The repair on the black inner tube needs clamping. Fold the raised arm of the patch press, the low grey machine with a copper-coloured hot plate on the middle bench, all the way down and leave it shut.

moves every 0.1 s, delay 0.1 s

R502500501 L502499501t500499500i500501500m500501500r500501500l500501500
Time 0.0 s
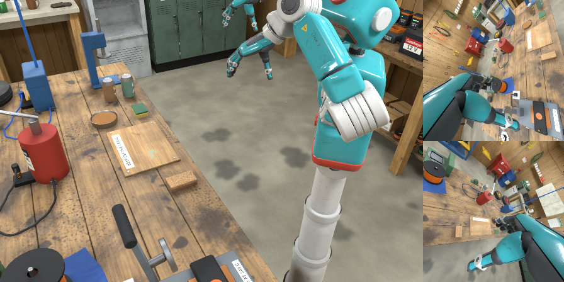C536 R517575476500600500405500532063t510492581i514569582m503570583r492570580l481569568e567562508 L519581422500600500595500468063t510508581i514431582m503430583r492430580l481431568e561579383

L497503494500498502500t500498501i500502501r500505500l500503502
L488509484500494505500t500483503i500509502m500506500
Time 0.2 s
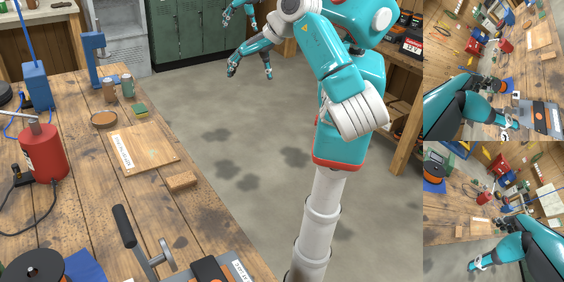C536 R517575476500600500405500532063t510492581i514569582m503570583r492570580l481569568e567562508 L519581421499600500595501470063t510507582i514432582m503431583r492432580l481433568e560580383

L480514474499491507500t500496500i500504500m500504500
L475518468499489508500t500485501i500508501m500503500
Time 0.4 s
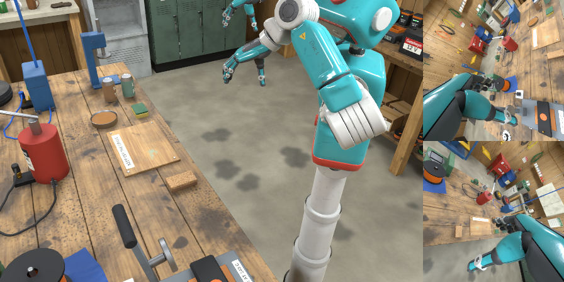C536 R517575476500600500405500532063t510492581i514569582m503570583r492570580l481569568e567562508 L515583417496600500596504474054t510499583i514436584m503434583r492434580l481434569e560582382

L473520466499487509500t502471496i499515500m500507500
L473521465499487510500t500499500i500502500m500503500
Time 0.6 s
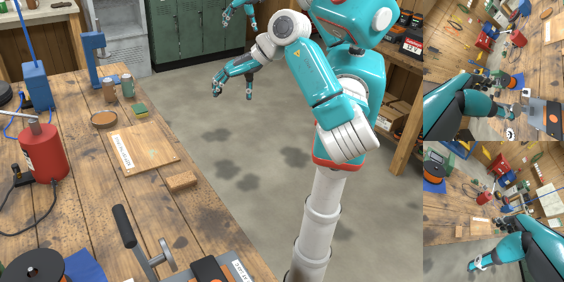C536 R517576476500600500405500532063t510492581i514569582m503570583r492570580l481569568e567562507 L509587410490599499598510482045t510493584i514440584m503435583r492435580l481434569e558588380

L473521466499487510500t498516498i500492499m500498500
L472521466499487510500t499522499m500496500
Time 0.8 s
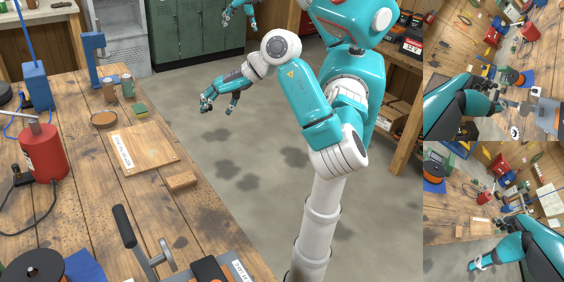C536 R517576476500600500405500532063t510492581i514569582m503570583r492570580l481569568e567562508 L503592402483599497598517491035t510486583i513444584m503439583r492435580l481434569e555596379

L472521466499487510500
L472522466499487510500
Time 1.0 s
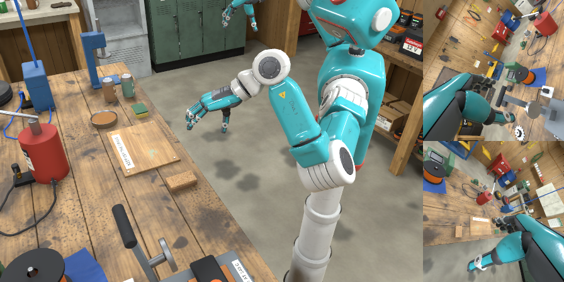C536 R517575476500600500405500532063t510492581i514569582m503570583r492570580l481569568e567562508 L496596395477597495597524500055t509501582i514436583m503436583r492435580l481434569e552605379

L472523466499487510500e496526505
L473524466498487510500
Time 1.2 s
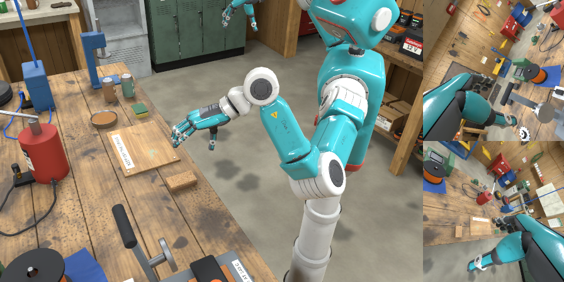C536 R517575476500600500405500532063t510492581i514569582m503570583r492570580l481569568e567562508 L490601388470595492595530509057t509503582i514436583m503435583r492435580l481434569e550612380

L473525466498487510500
L472525467499487510500
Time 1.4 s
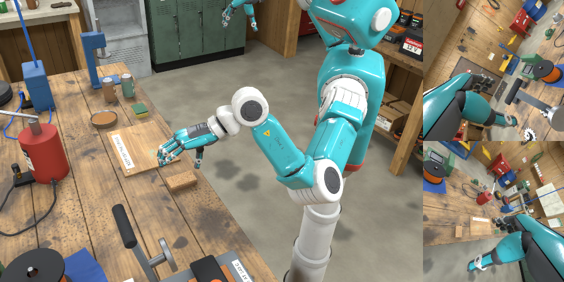C536 R517575476500600500405500532063t510492581i514569582m503570583r492570580l481569568e567562508 L483606380465593488591537518058t510503582i514436583m503435583r492435580l481434569e549617381

L473526470499487510500
L475527474499488510500
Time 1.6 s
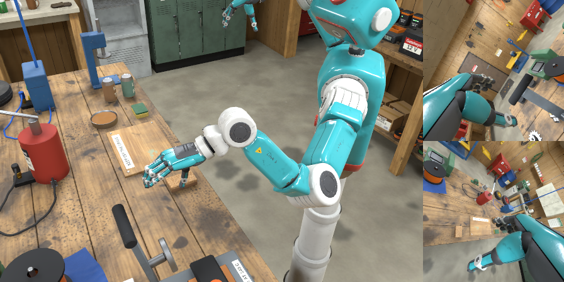C536 R517575476500600500405500532063t510492581i514569582m503570583r492570580l481569568e567562508 L477612373460590484587543526058t510503582i514436583m503435583r492435580l481434569e549620382

L479525480499490508500
L485521486499492507500
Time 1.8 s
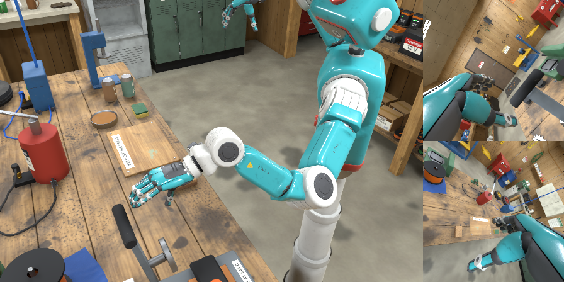C536 R517575476500600500405500532063t510492581i514569582m503570583r492570580l481569568e567562508 L470619367455587479580550534058t510503582i514436583m503435583r492435580l481434569e547624384

L492514492499494505500
L498506498
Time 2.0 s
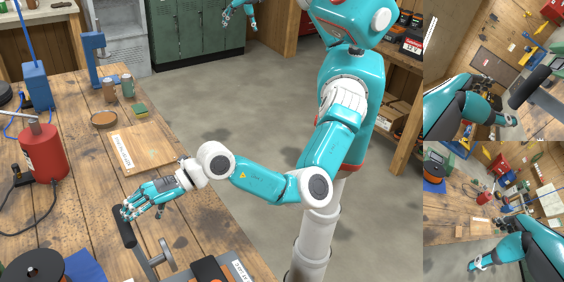C536 R517575476500600500405500532063t510492581i514569582m503570583r492570580l481569568e567562508 L468622365453585477577552536058t510503582i514436583m503435583r492435580l481434569e547625385

hold
hold
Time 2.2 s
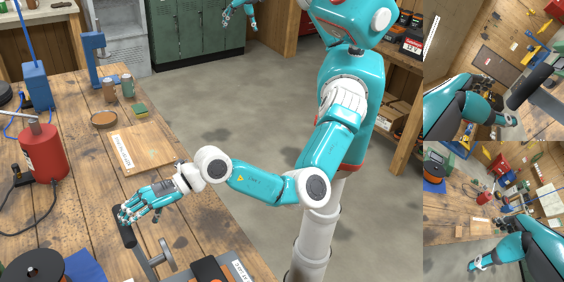C536 R517575476500600500405500532063t510492581i514569582m503570583r492570580l481569568e567562508 L467623364452585476576553538058t510503582i514436583m503435583r492435580l481434569e546626386

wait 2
L503499501
L504499501
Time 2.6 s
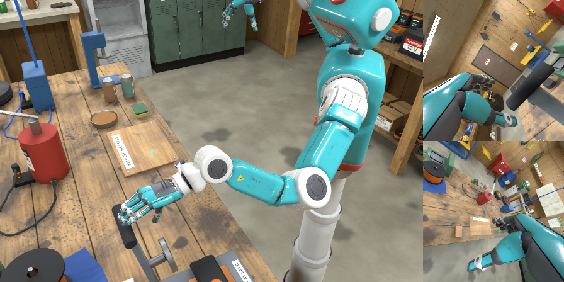C536 R517575476500600500405500532063t510492581i514569582m503570583r492570580l481569568e567562508 L467623364452585476576553537058t510503582i514436583m503435583r492435580l481434569e546626386

L505498502
L505498502
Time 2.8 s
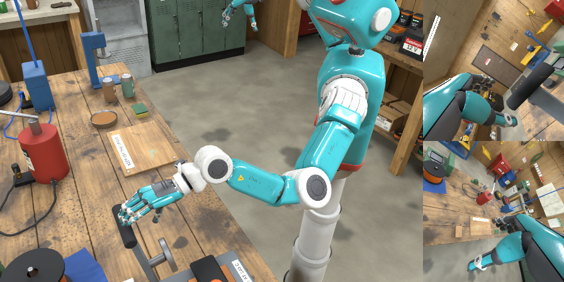C536 R517575476500600500405500532063t510492581i514569582m503570583r492570580l481569568e567562508 L467623364452585476576553537058t510503582i514436583m503435583r492435580l481434569e546626386

hold
hold
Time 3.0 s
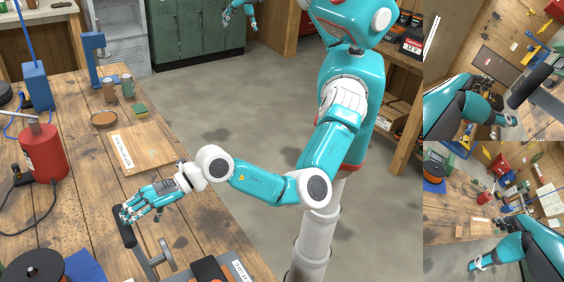C536 R517575476500600500405500532063t510492581i514569582m503570583r492570580l481569568e567562508 L468623364452585476576553537058t510503582i514436583m503435583r492435580l481434569e547626386

hold
Le502495497
Le506486491
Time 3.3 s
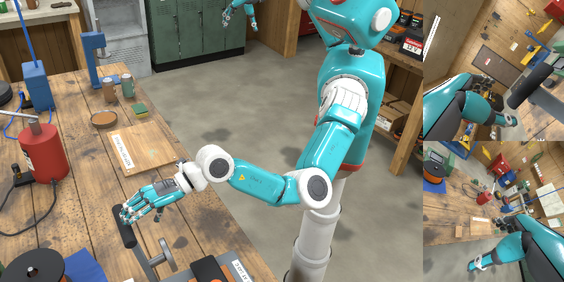C536 R517575476500600500405500532063t510492581i514569582m503570583r492570580l481569568e567562508 L468623364452585476576553537058t510503582i514436583m503435583r492435580l481434569e547626386

Le508480488
Le508478489
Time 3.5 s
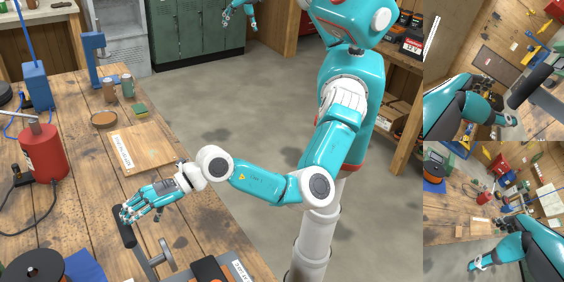C536 R517575476500600500405500532063t510492581i514569582m503570583r492570580l481569568e567562508 L468623365452585476576553537058t510503582i514436583m503435583r492435580l481434569e548623384

Le506477491
Le505478493
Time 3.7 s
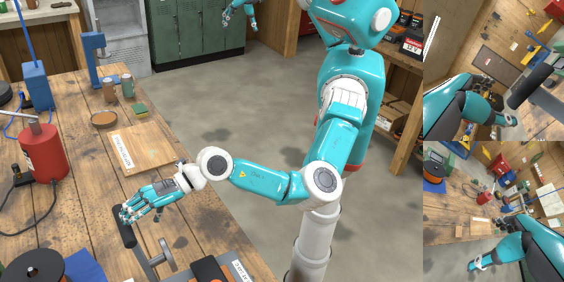C536 R517575476500600500405500532063t510492581i514569582m503570583r492570580l481569568e567562508 L468623364452585476576553537058t510503582i514436583m503435583r492435580l481434569e550619381

Le504480495
Le502484497
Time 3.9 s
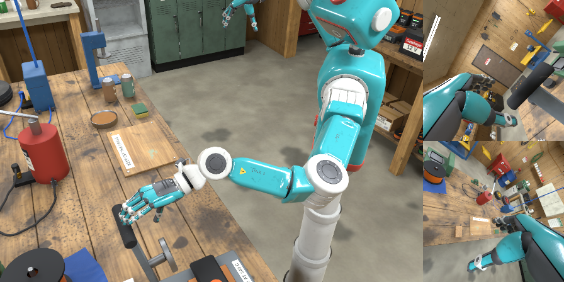C536 R517575476500600500405500532063t510492581i514569582m503570583r492570580l481569568e567562508 L468623364452585476576553538058t510503582i514436583m503435583r492435580l481434569e551614380

L504499502e501487498
Le501490498
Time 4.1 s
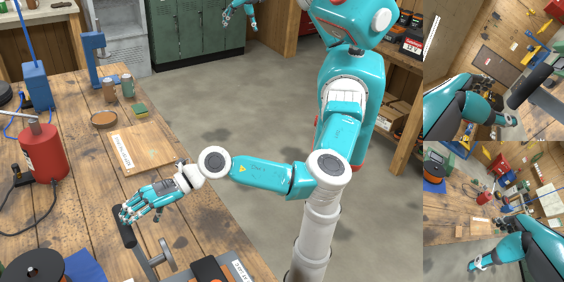C536 R517575476500600500405500532063t510492581i514569582m503570583r492570580l481569568e567562508 L468623364452585476576553538058t510503582i514436583m503435583r492435580l481434569e552611379

hold
hold
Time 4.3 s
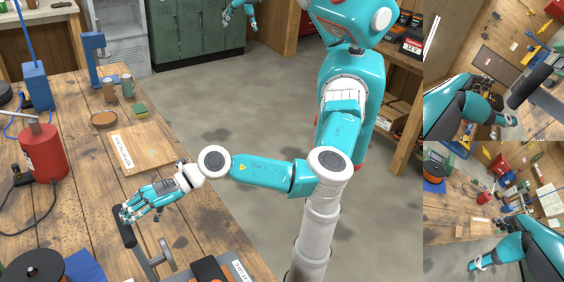C536 R517575476500600500405500532063t510492581i514569582m503570583r492570580l481569568e567561508 L468623364452585476576553538058t510503582i514436583m503435583r492435580l481434569e552610379

L498506499t500494500i500505500m500506500r500506500l500505502
L494515497t500488500i500511500m500512500r500512500l500511503
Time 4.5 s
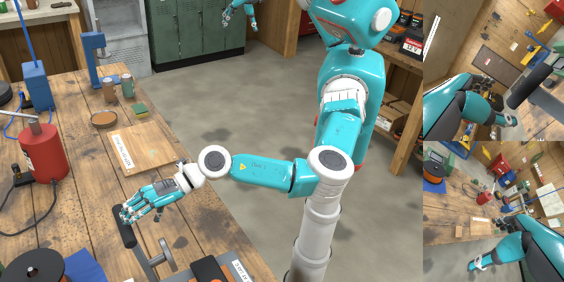C536 R517575476500600500405500532063t510492581i514569582m503570583r492570580l481569568e567562508 L468623365452585476576553538058t510503582i514436583m503435583r492435580l481434569e552609379

L491520495t500488500i500510500m500512500r500512500e484480507
L490521494t500489500i500510500m500512500r500512500l500514501e481486510
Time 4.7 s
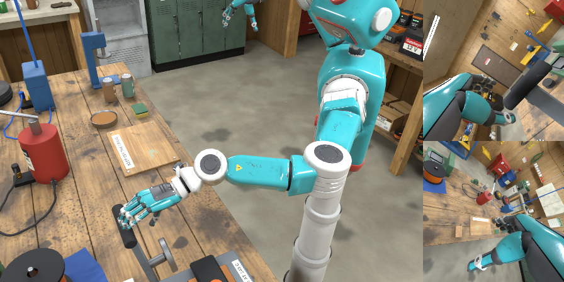C536 R517575476500600500405500532063t510492581i514569582m503570583r492570580l481569568e567562508 L466626364452585476576553538046t510497582i514441583m503441583r492441580l481440571e551606379

L491520495t500489500i500510500m500511500r500511500l500511500
L493517497t501494499i500503499m500502499r500505500l501505500
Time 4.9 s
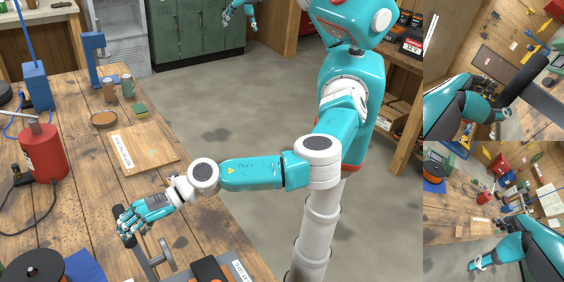C536 R517575476500600500405500532063t510492581i514569582m503570583r492570580l481569568e567562508 L463630362452585476576553538032t510490582i514447583m503449583r492448580l481448573e547603381

L495513498t502480494i500511497m500506498r500504500l501503500
L498509499t504468483i500518493m500510496
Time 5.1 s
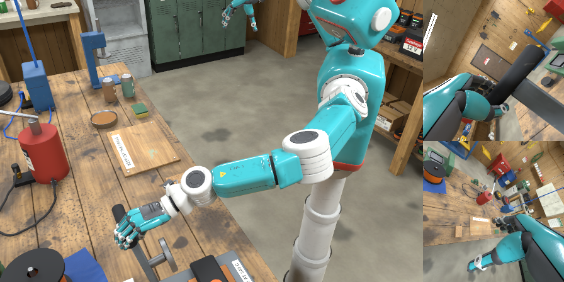C536 R517575476500600500405500532063t510492581i514569582m503570583r492570580l481569568e567561508 L461634361452585476576553538021t510484582i514453583m503454583r492454580l481454572e544602384

L505504501t505466477i500522491m500513496
L510499504500500501500t504475482i499513494m500508497r500504500l500503500
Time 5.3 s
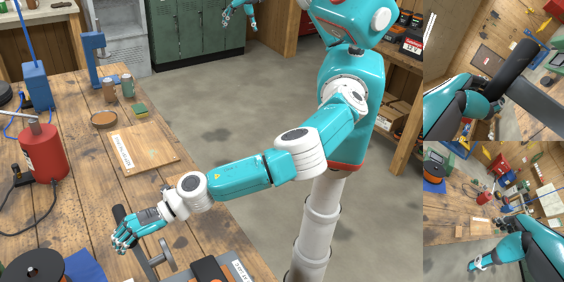C536 R517575476500600500405500532063t510492581i514569582m503570583r492570580l481569568e567561508 L460637360453585476576553537002t511472578i514462580m503458581r492456580l482455573e541602385

L516496507499500503500t503485492i500509497m500503500r500506500l500506500
L522494510498500504500t501495499i499505499m500498502
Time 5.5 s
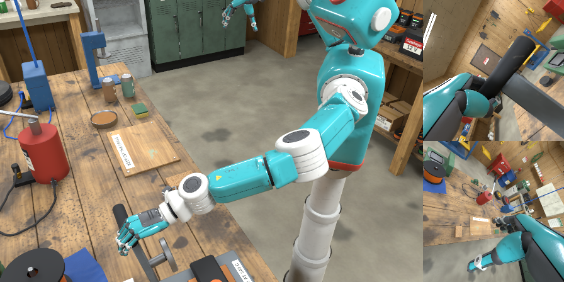C536 R517575476501600500405500532063t510492581i514569582m503570583r492570580l481569568e567561508 L461638361452584476576554538000t511467576i514463580m503465579r492457580l482456573e543603384

L528493514498500504500t499505503i497500501m500495503
L532495516498500505500t499506503i498500500
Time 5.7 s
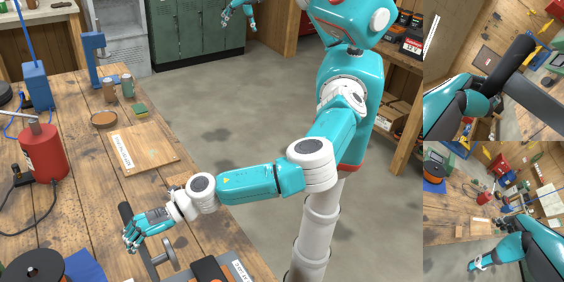C536 R516575475501600500405500532063t510492581i514569582m503570583r492570580l481569568e567561509 L465637363449582475574557537000t511469578i515462581m503464580r492461580l482461573e552609379

L536498518497501506500t500505502i500499500m500496501
L539501519497501506500t500501501i500500501m500500501r500503500l500502500
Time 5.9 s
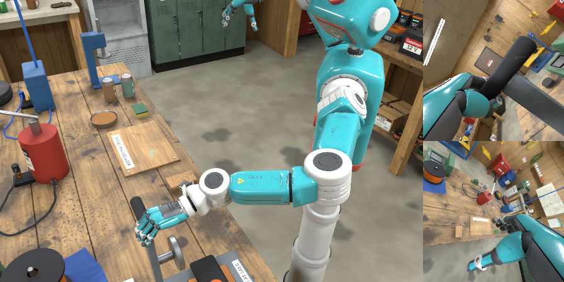C536 R517575476500600500405500531063t510492581i514569582m503570583r492570580l481569568e567561509 L470636366447581474572559536002t511473580i514461581m503462581r492462580l482461573e556612378

L543505520497500505500t500501501i500499501m500500501
L546509522497500505500t499503501i500498501m500497501r500498500l500499500
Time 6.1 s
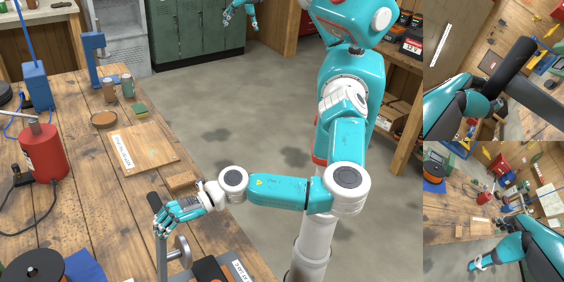C536 R517575476500600500405500532063t510492581i514569582m503570583r492570580l481569568e567561508 L478636369443577472569563534005t511475581i514460582m503460582r492463580l482462573e564619377

L547514524497500506500t499502500i500499500m500499500r500496500l500497500
L547518524498500506500t499506501i500497501m500497500r500493500l500495499
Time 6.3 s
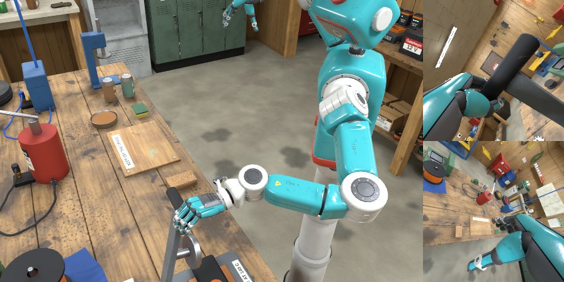C536 R517575476500600500405500532063t510492581i514569582m503570583r492570580l481569568e567562508 L487638374441575470567567533007t511476581i514460582m503460583r492464580l482462573e573625378

L546524523498500504500t499505501l500495499
L544529522499500503500t500504500i500498500l500495500
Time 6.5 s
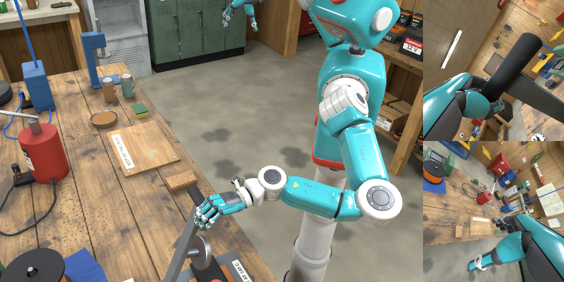C536 R517575476500600500405500532063t510492581i514569582m503570583r492570580l481569568e567562508 L497642378437571468564570532011t510480582i514459582m503459582r492460580l482460572e583632381

L540534521499501503500t500501500e541521534
L537538519t500498500
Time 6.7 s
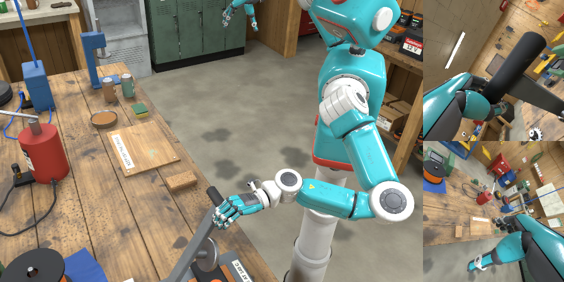C536 R517575476500600500405500532063t510492581i514569582m503570583r492570580l481569568e567562508 L506648383436569467562572531018t510485582i514457583m503457583r492457580l482456572e592637388

L533542516500501501500
L530545515t499495499e526518553
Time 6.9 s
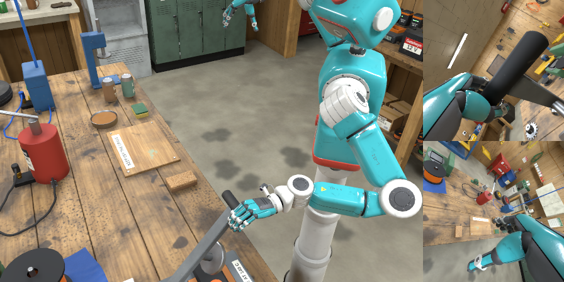C536 R517575476500600500405500532063t510492581i514569582m503570583r492570580l481569568e567562507 L514655387434568467560574530020t510487582i514457583m503457583r492457580l482455572e601641396

L527549514501501499500t499494499e516512544
L524552513501501497500t499493499e508503519
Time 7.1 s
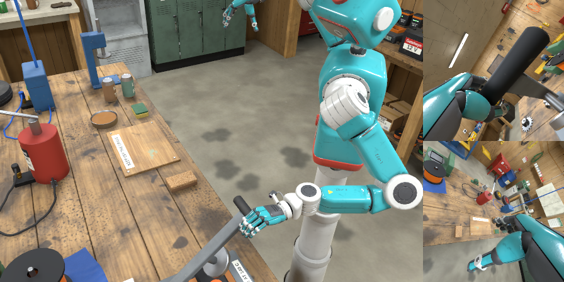C536 R517576476500600500405500532063t510492581i514569582m503570583r492570580l481569568e566562507 L520664390434567466559575530019t510486582i514457583m503457583r492457580l482455572e606645408

L520552512502501496500e498497491
L516550509502501497500t500494500e490498478
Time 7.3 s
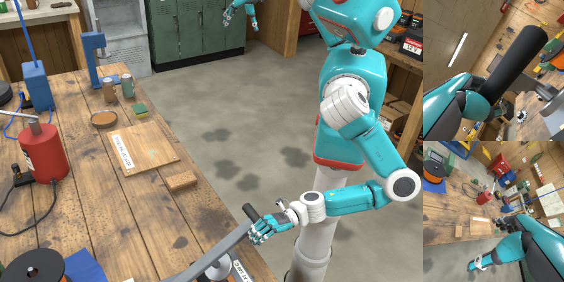C536 R517576477500600500405500532063t510492581i514569582m503570583r492570580l481569568e566562507 L525674393435568466560574530018t509484582i514457583m503457583r492457580l482455572e609646413

L513547507502501497500t501494500e484502480
L510543505502501496500t502494500e482507489
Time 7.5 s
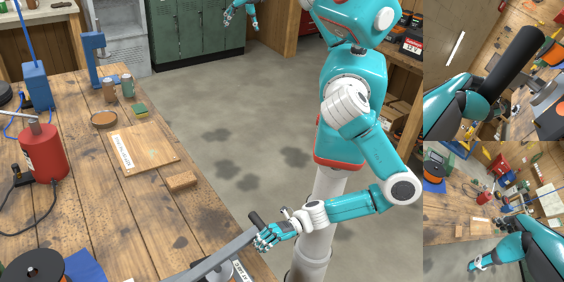C536 R518575476500600500405500532063t510492581i514569582m503570583r492570580l481569568e566562507 L529685395435569467562572531016t508483582i514457583m503457583r492457580l482455572e607645409

L507538504502501495500e484510497
L506533503502500496500e485511502
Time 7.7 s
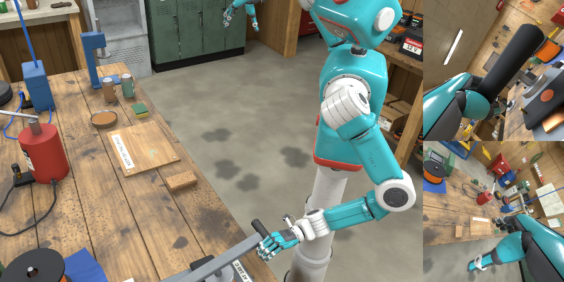C536 R517575476500600500405500532063t510492581i514569582m503570583r492570580l481569568e566562507 L531694396436570468563571532015t509482582i514457583m503457583r492457580l482455572e603647406

L504528502502500496500
L503523502
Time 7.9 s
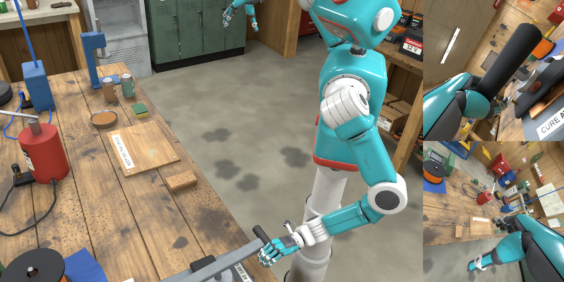C536 R517576476500600500405500532063t510492581i514569582m503570583r492570580l481569568e566562507 L533701396438572469565569532014t510480582i514457583m503457583r492457580l482455572e600649407

L502519501501500497500
L502516501501500497500t501498499
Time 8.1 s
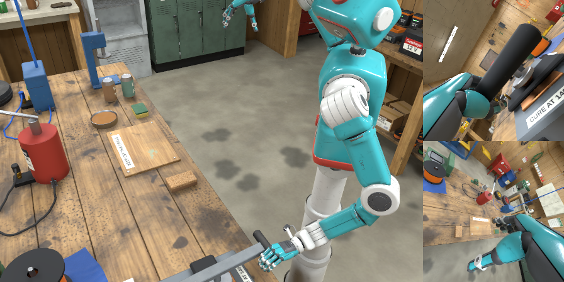C536 R517576476500600500405500532063t510492581i514569582m503570583r492570580l481569568e566562507 L533706397439573470566568533013t510480582i514457583m503457583r492457580l482455572e598651407

L502513500501500497500
L501511500501500497500
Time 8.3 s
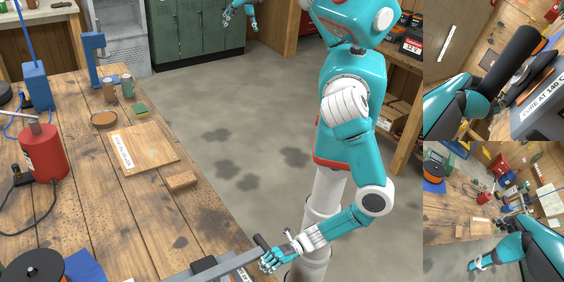C536 R517576476500600500405500532063t510492581i514569582m503570583r492570580l481569568e566562507 L533709397440574470567567533013t510480582i514457583m503457583r492457580l482455572e595653408

L501510499t500499500
L501509499501500498500t500502500
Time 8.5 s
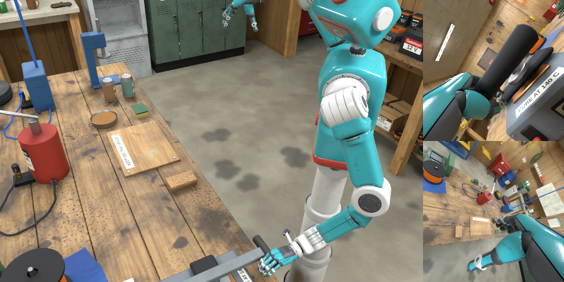C536 R517576476500600500405500532063t510492581i514569582m503570583r492570580l481569568e566562507 L533712397441575471568566534012t511479581i514457583m503457583r492457580l482455572e594653409

L502505500t499503501
hold
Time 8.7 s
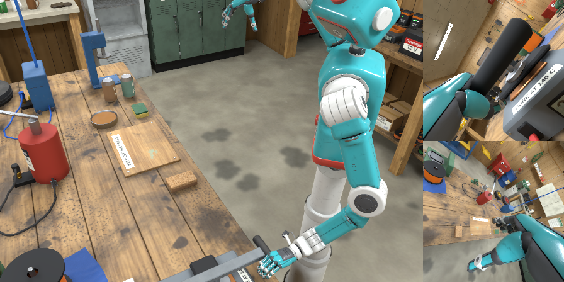C536 R517576476500600500405500532063t510492581i514569582m503570583r492570580l481569568e566562507 L533713397442576471568565534012t511479581i514457583m503457583r492457580l482455572e592654409

hold
hold
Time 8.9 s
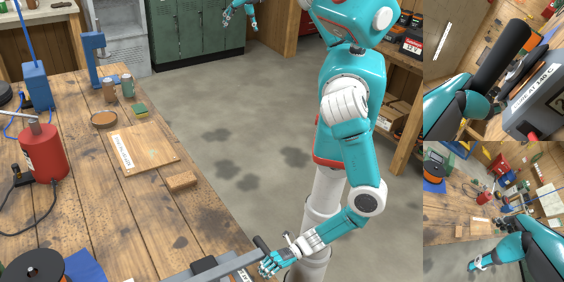C536 R517576476500600500405500532063t510492581i514569582m503570583r492570580l481569568e567562507 L534714397443577471569564534015t510481582i514457583m503457583r492457580l482455572e593654409

L504499501t500506500i500494500m500494500r500494500l500494500
L506495502t500518499i500482500m500484500r500484500l499483499
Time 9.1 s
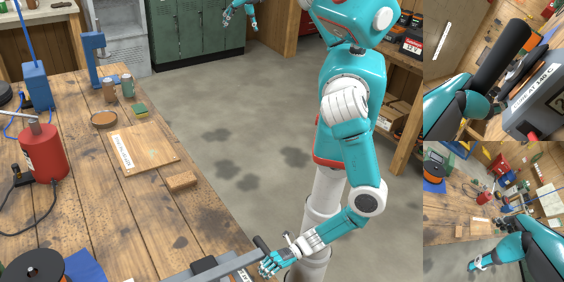C536 R517576476500600500405500532063t510492581i514569582m503570583r492570580l481569568e566562507 L533714397443577472569564534015t510482582i514457583m503457583r492457580l482455572e593654409

L509492503t500525499i500475500m500477501r500475500l500481497
R503499501 L510489504m500480500r500481500l500486496
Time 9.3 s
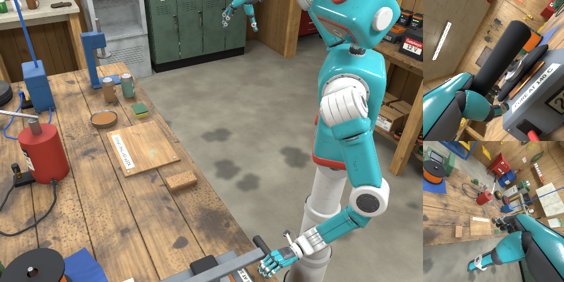C536 R517576476500600500405500532063t510492581i514569582m503570583r492570580l481569568e566562507 L534713398443577472569564534029t510488582i514449583m502450583r492450581l481447573e594653409

L512486505r500489499l500492496
L513483506
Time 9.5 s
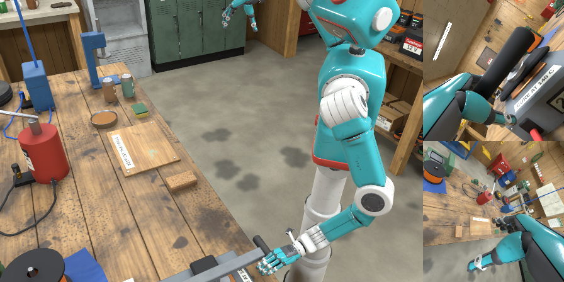C536 R517576476500600500405500532063t510492581i514569582m503570583r492570580l481569568e567562507 L536711398443577472569564534062t510505582i514432583m502435584r492433581l481435570e597652408

L515480507e517486493
L516476505
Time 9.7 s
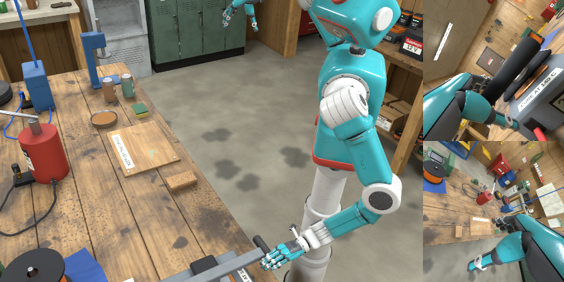C536 R517575476500600500405500532063t510492581i514569582m503570583r492570580l481569568e567562508 L539707399443577471569564534063t510507581i514432583m502430583r492430580l481433568e601650408

L515469496
L512463485
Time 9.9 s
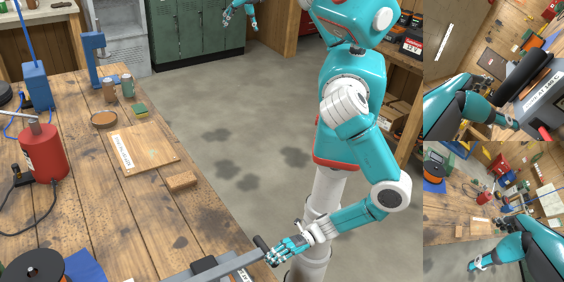C536 R517575476500600500405500532063t510492581i514569582m503570583r492570580l481569568e567562507 L542703400443577471569564534063t510508581i514432583m502430583r492430580l481433568e605646406

L508462476e518469485
L503464473500500501500e521477503
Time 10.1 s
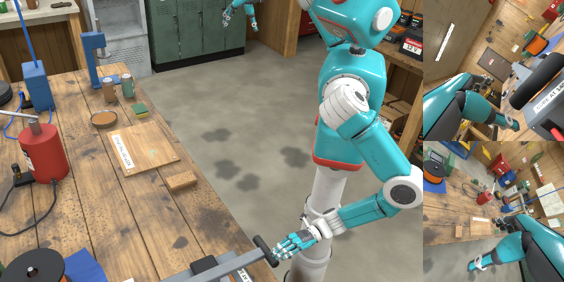C536 R517575476500600500405500532063t510492581i514569582m503570583r492570580l481569568e567562507 L544695397443577471569564534063t510508581i514432583m502430583r492430580l481432568e609640403

L501470475e522488521
L502477480e517496525
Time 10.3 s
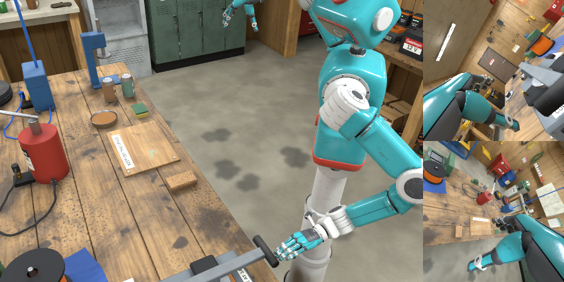C536 R517576476500600500405500532063t510492581i514569582m503570583r492570580l481569568e566562507 L545687391443577472569564534063t510508581i514432583m502430583r492430580l481432568e613634402

L503487489e508499514
Le502500504
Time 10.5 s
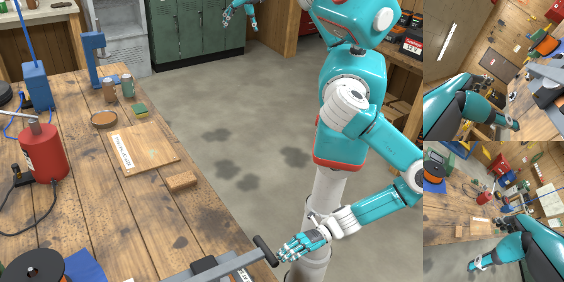C536 R517575476500600500405500532063t510492581i514569582m503570583r492570580l481569568e567562508 L545682386442577472569564534063t510508581i514432582m502430583r492430580l481432568e618633409

hold
hold
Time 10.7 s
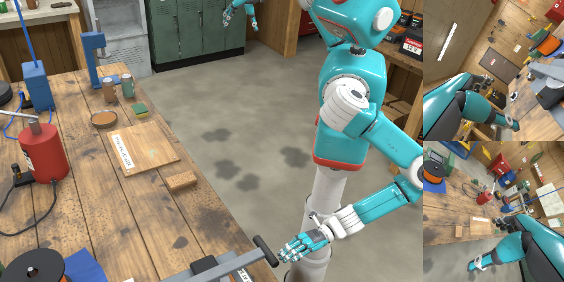C536 R517575476500600500405500532063t510492581i514569582m503570583r492570580l481569568e566562507 L545681386442577472569564534063t510508581i514432583m502430583r492430580l481432568e618633409

hold
hold
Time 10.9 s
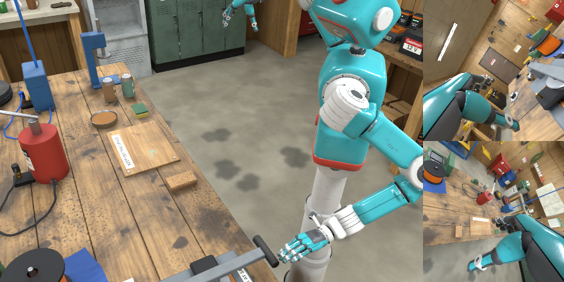C536 R517576476500600500405500532063t510492581i514569582m503570583r492570580l481569568e566562507 L545681386442577472568564534063t510508581i514432582m502430583r492430580l481432568e618633409

hold
L500500501
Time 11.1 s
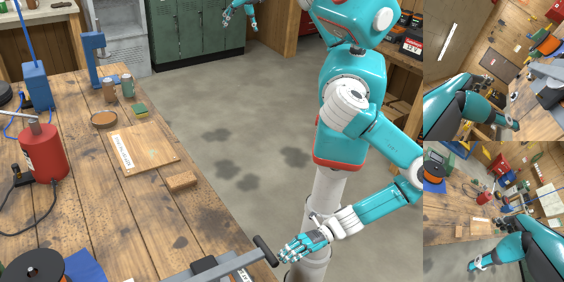C536 R517576476500600500405500532063t510492581i514569582m503570583r492570580l481569568e566562507 L545681386442577472568564534063t510508581i514432582m502430583r492430580l481432568e618633409

hold
hold
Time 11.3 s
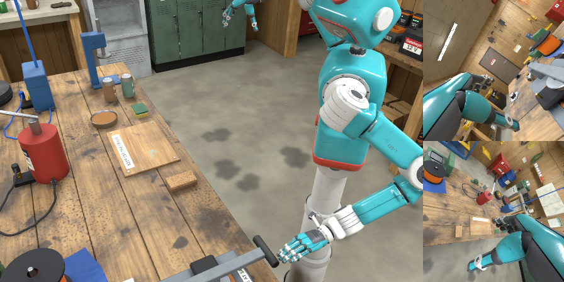C536 R517575476500600500405500532063t510492581i514569582m503570583r492570580l481569568e567562507 L545681386442577472568564534063t510508581i514432582m502430583r492430580l481432568e618633409

hold
hold
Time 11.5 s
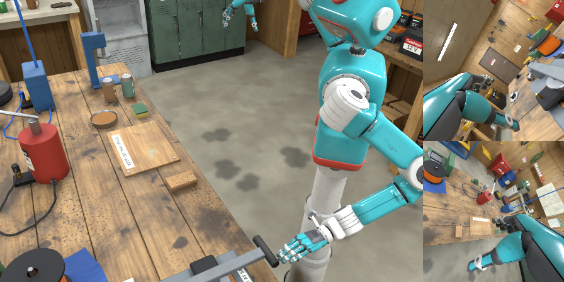C536 R517576476500600500405500532063t510492581i514569582m503570583r492570580l481569568e566562507 L545682386442577472568564534063t510508581i514432583m502430583r492430580l481432568e618633409

hold
hold
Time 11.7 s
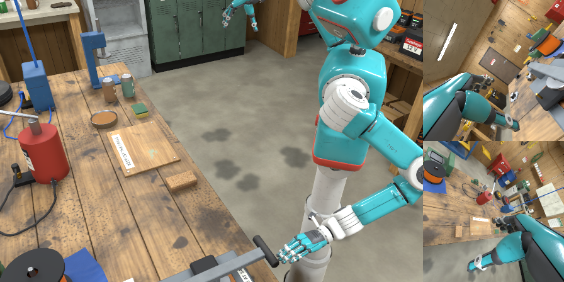C536 R517576476500600500405500532063t510492581i514569582m503570583r492570580l481569568e566562507 L545682386442577472568564534063t510508581i514432582m502430583r492430580l481432568e618633409

hold
hold
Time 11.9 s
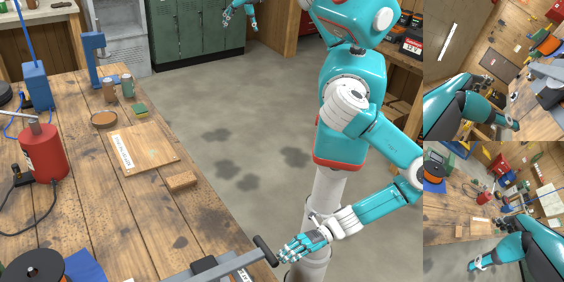C536 R517575476500600500405500532063t510492581i514569582m503570583r492570580l481569568e566562507 L545682386442577472568564534063t510508581i514432582m502430583r492430580l481432568e618633409

hold
hold
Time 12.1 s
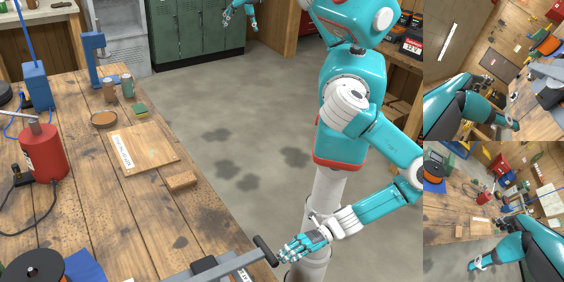C536 R517575476500600500405500532063t510492581i514569582m503570583r492570580l481569568e567562507 L545682386442577472568564534063t510508581i514432582m502430583r492430580l481432568e618633409

done
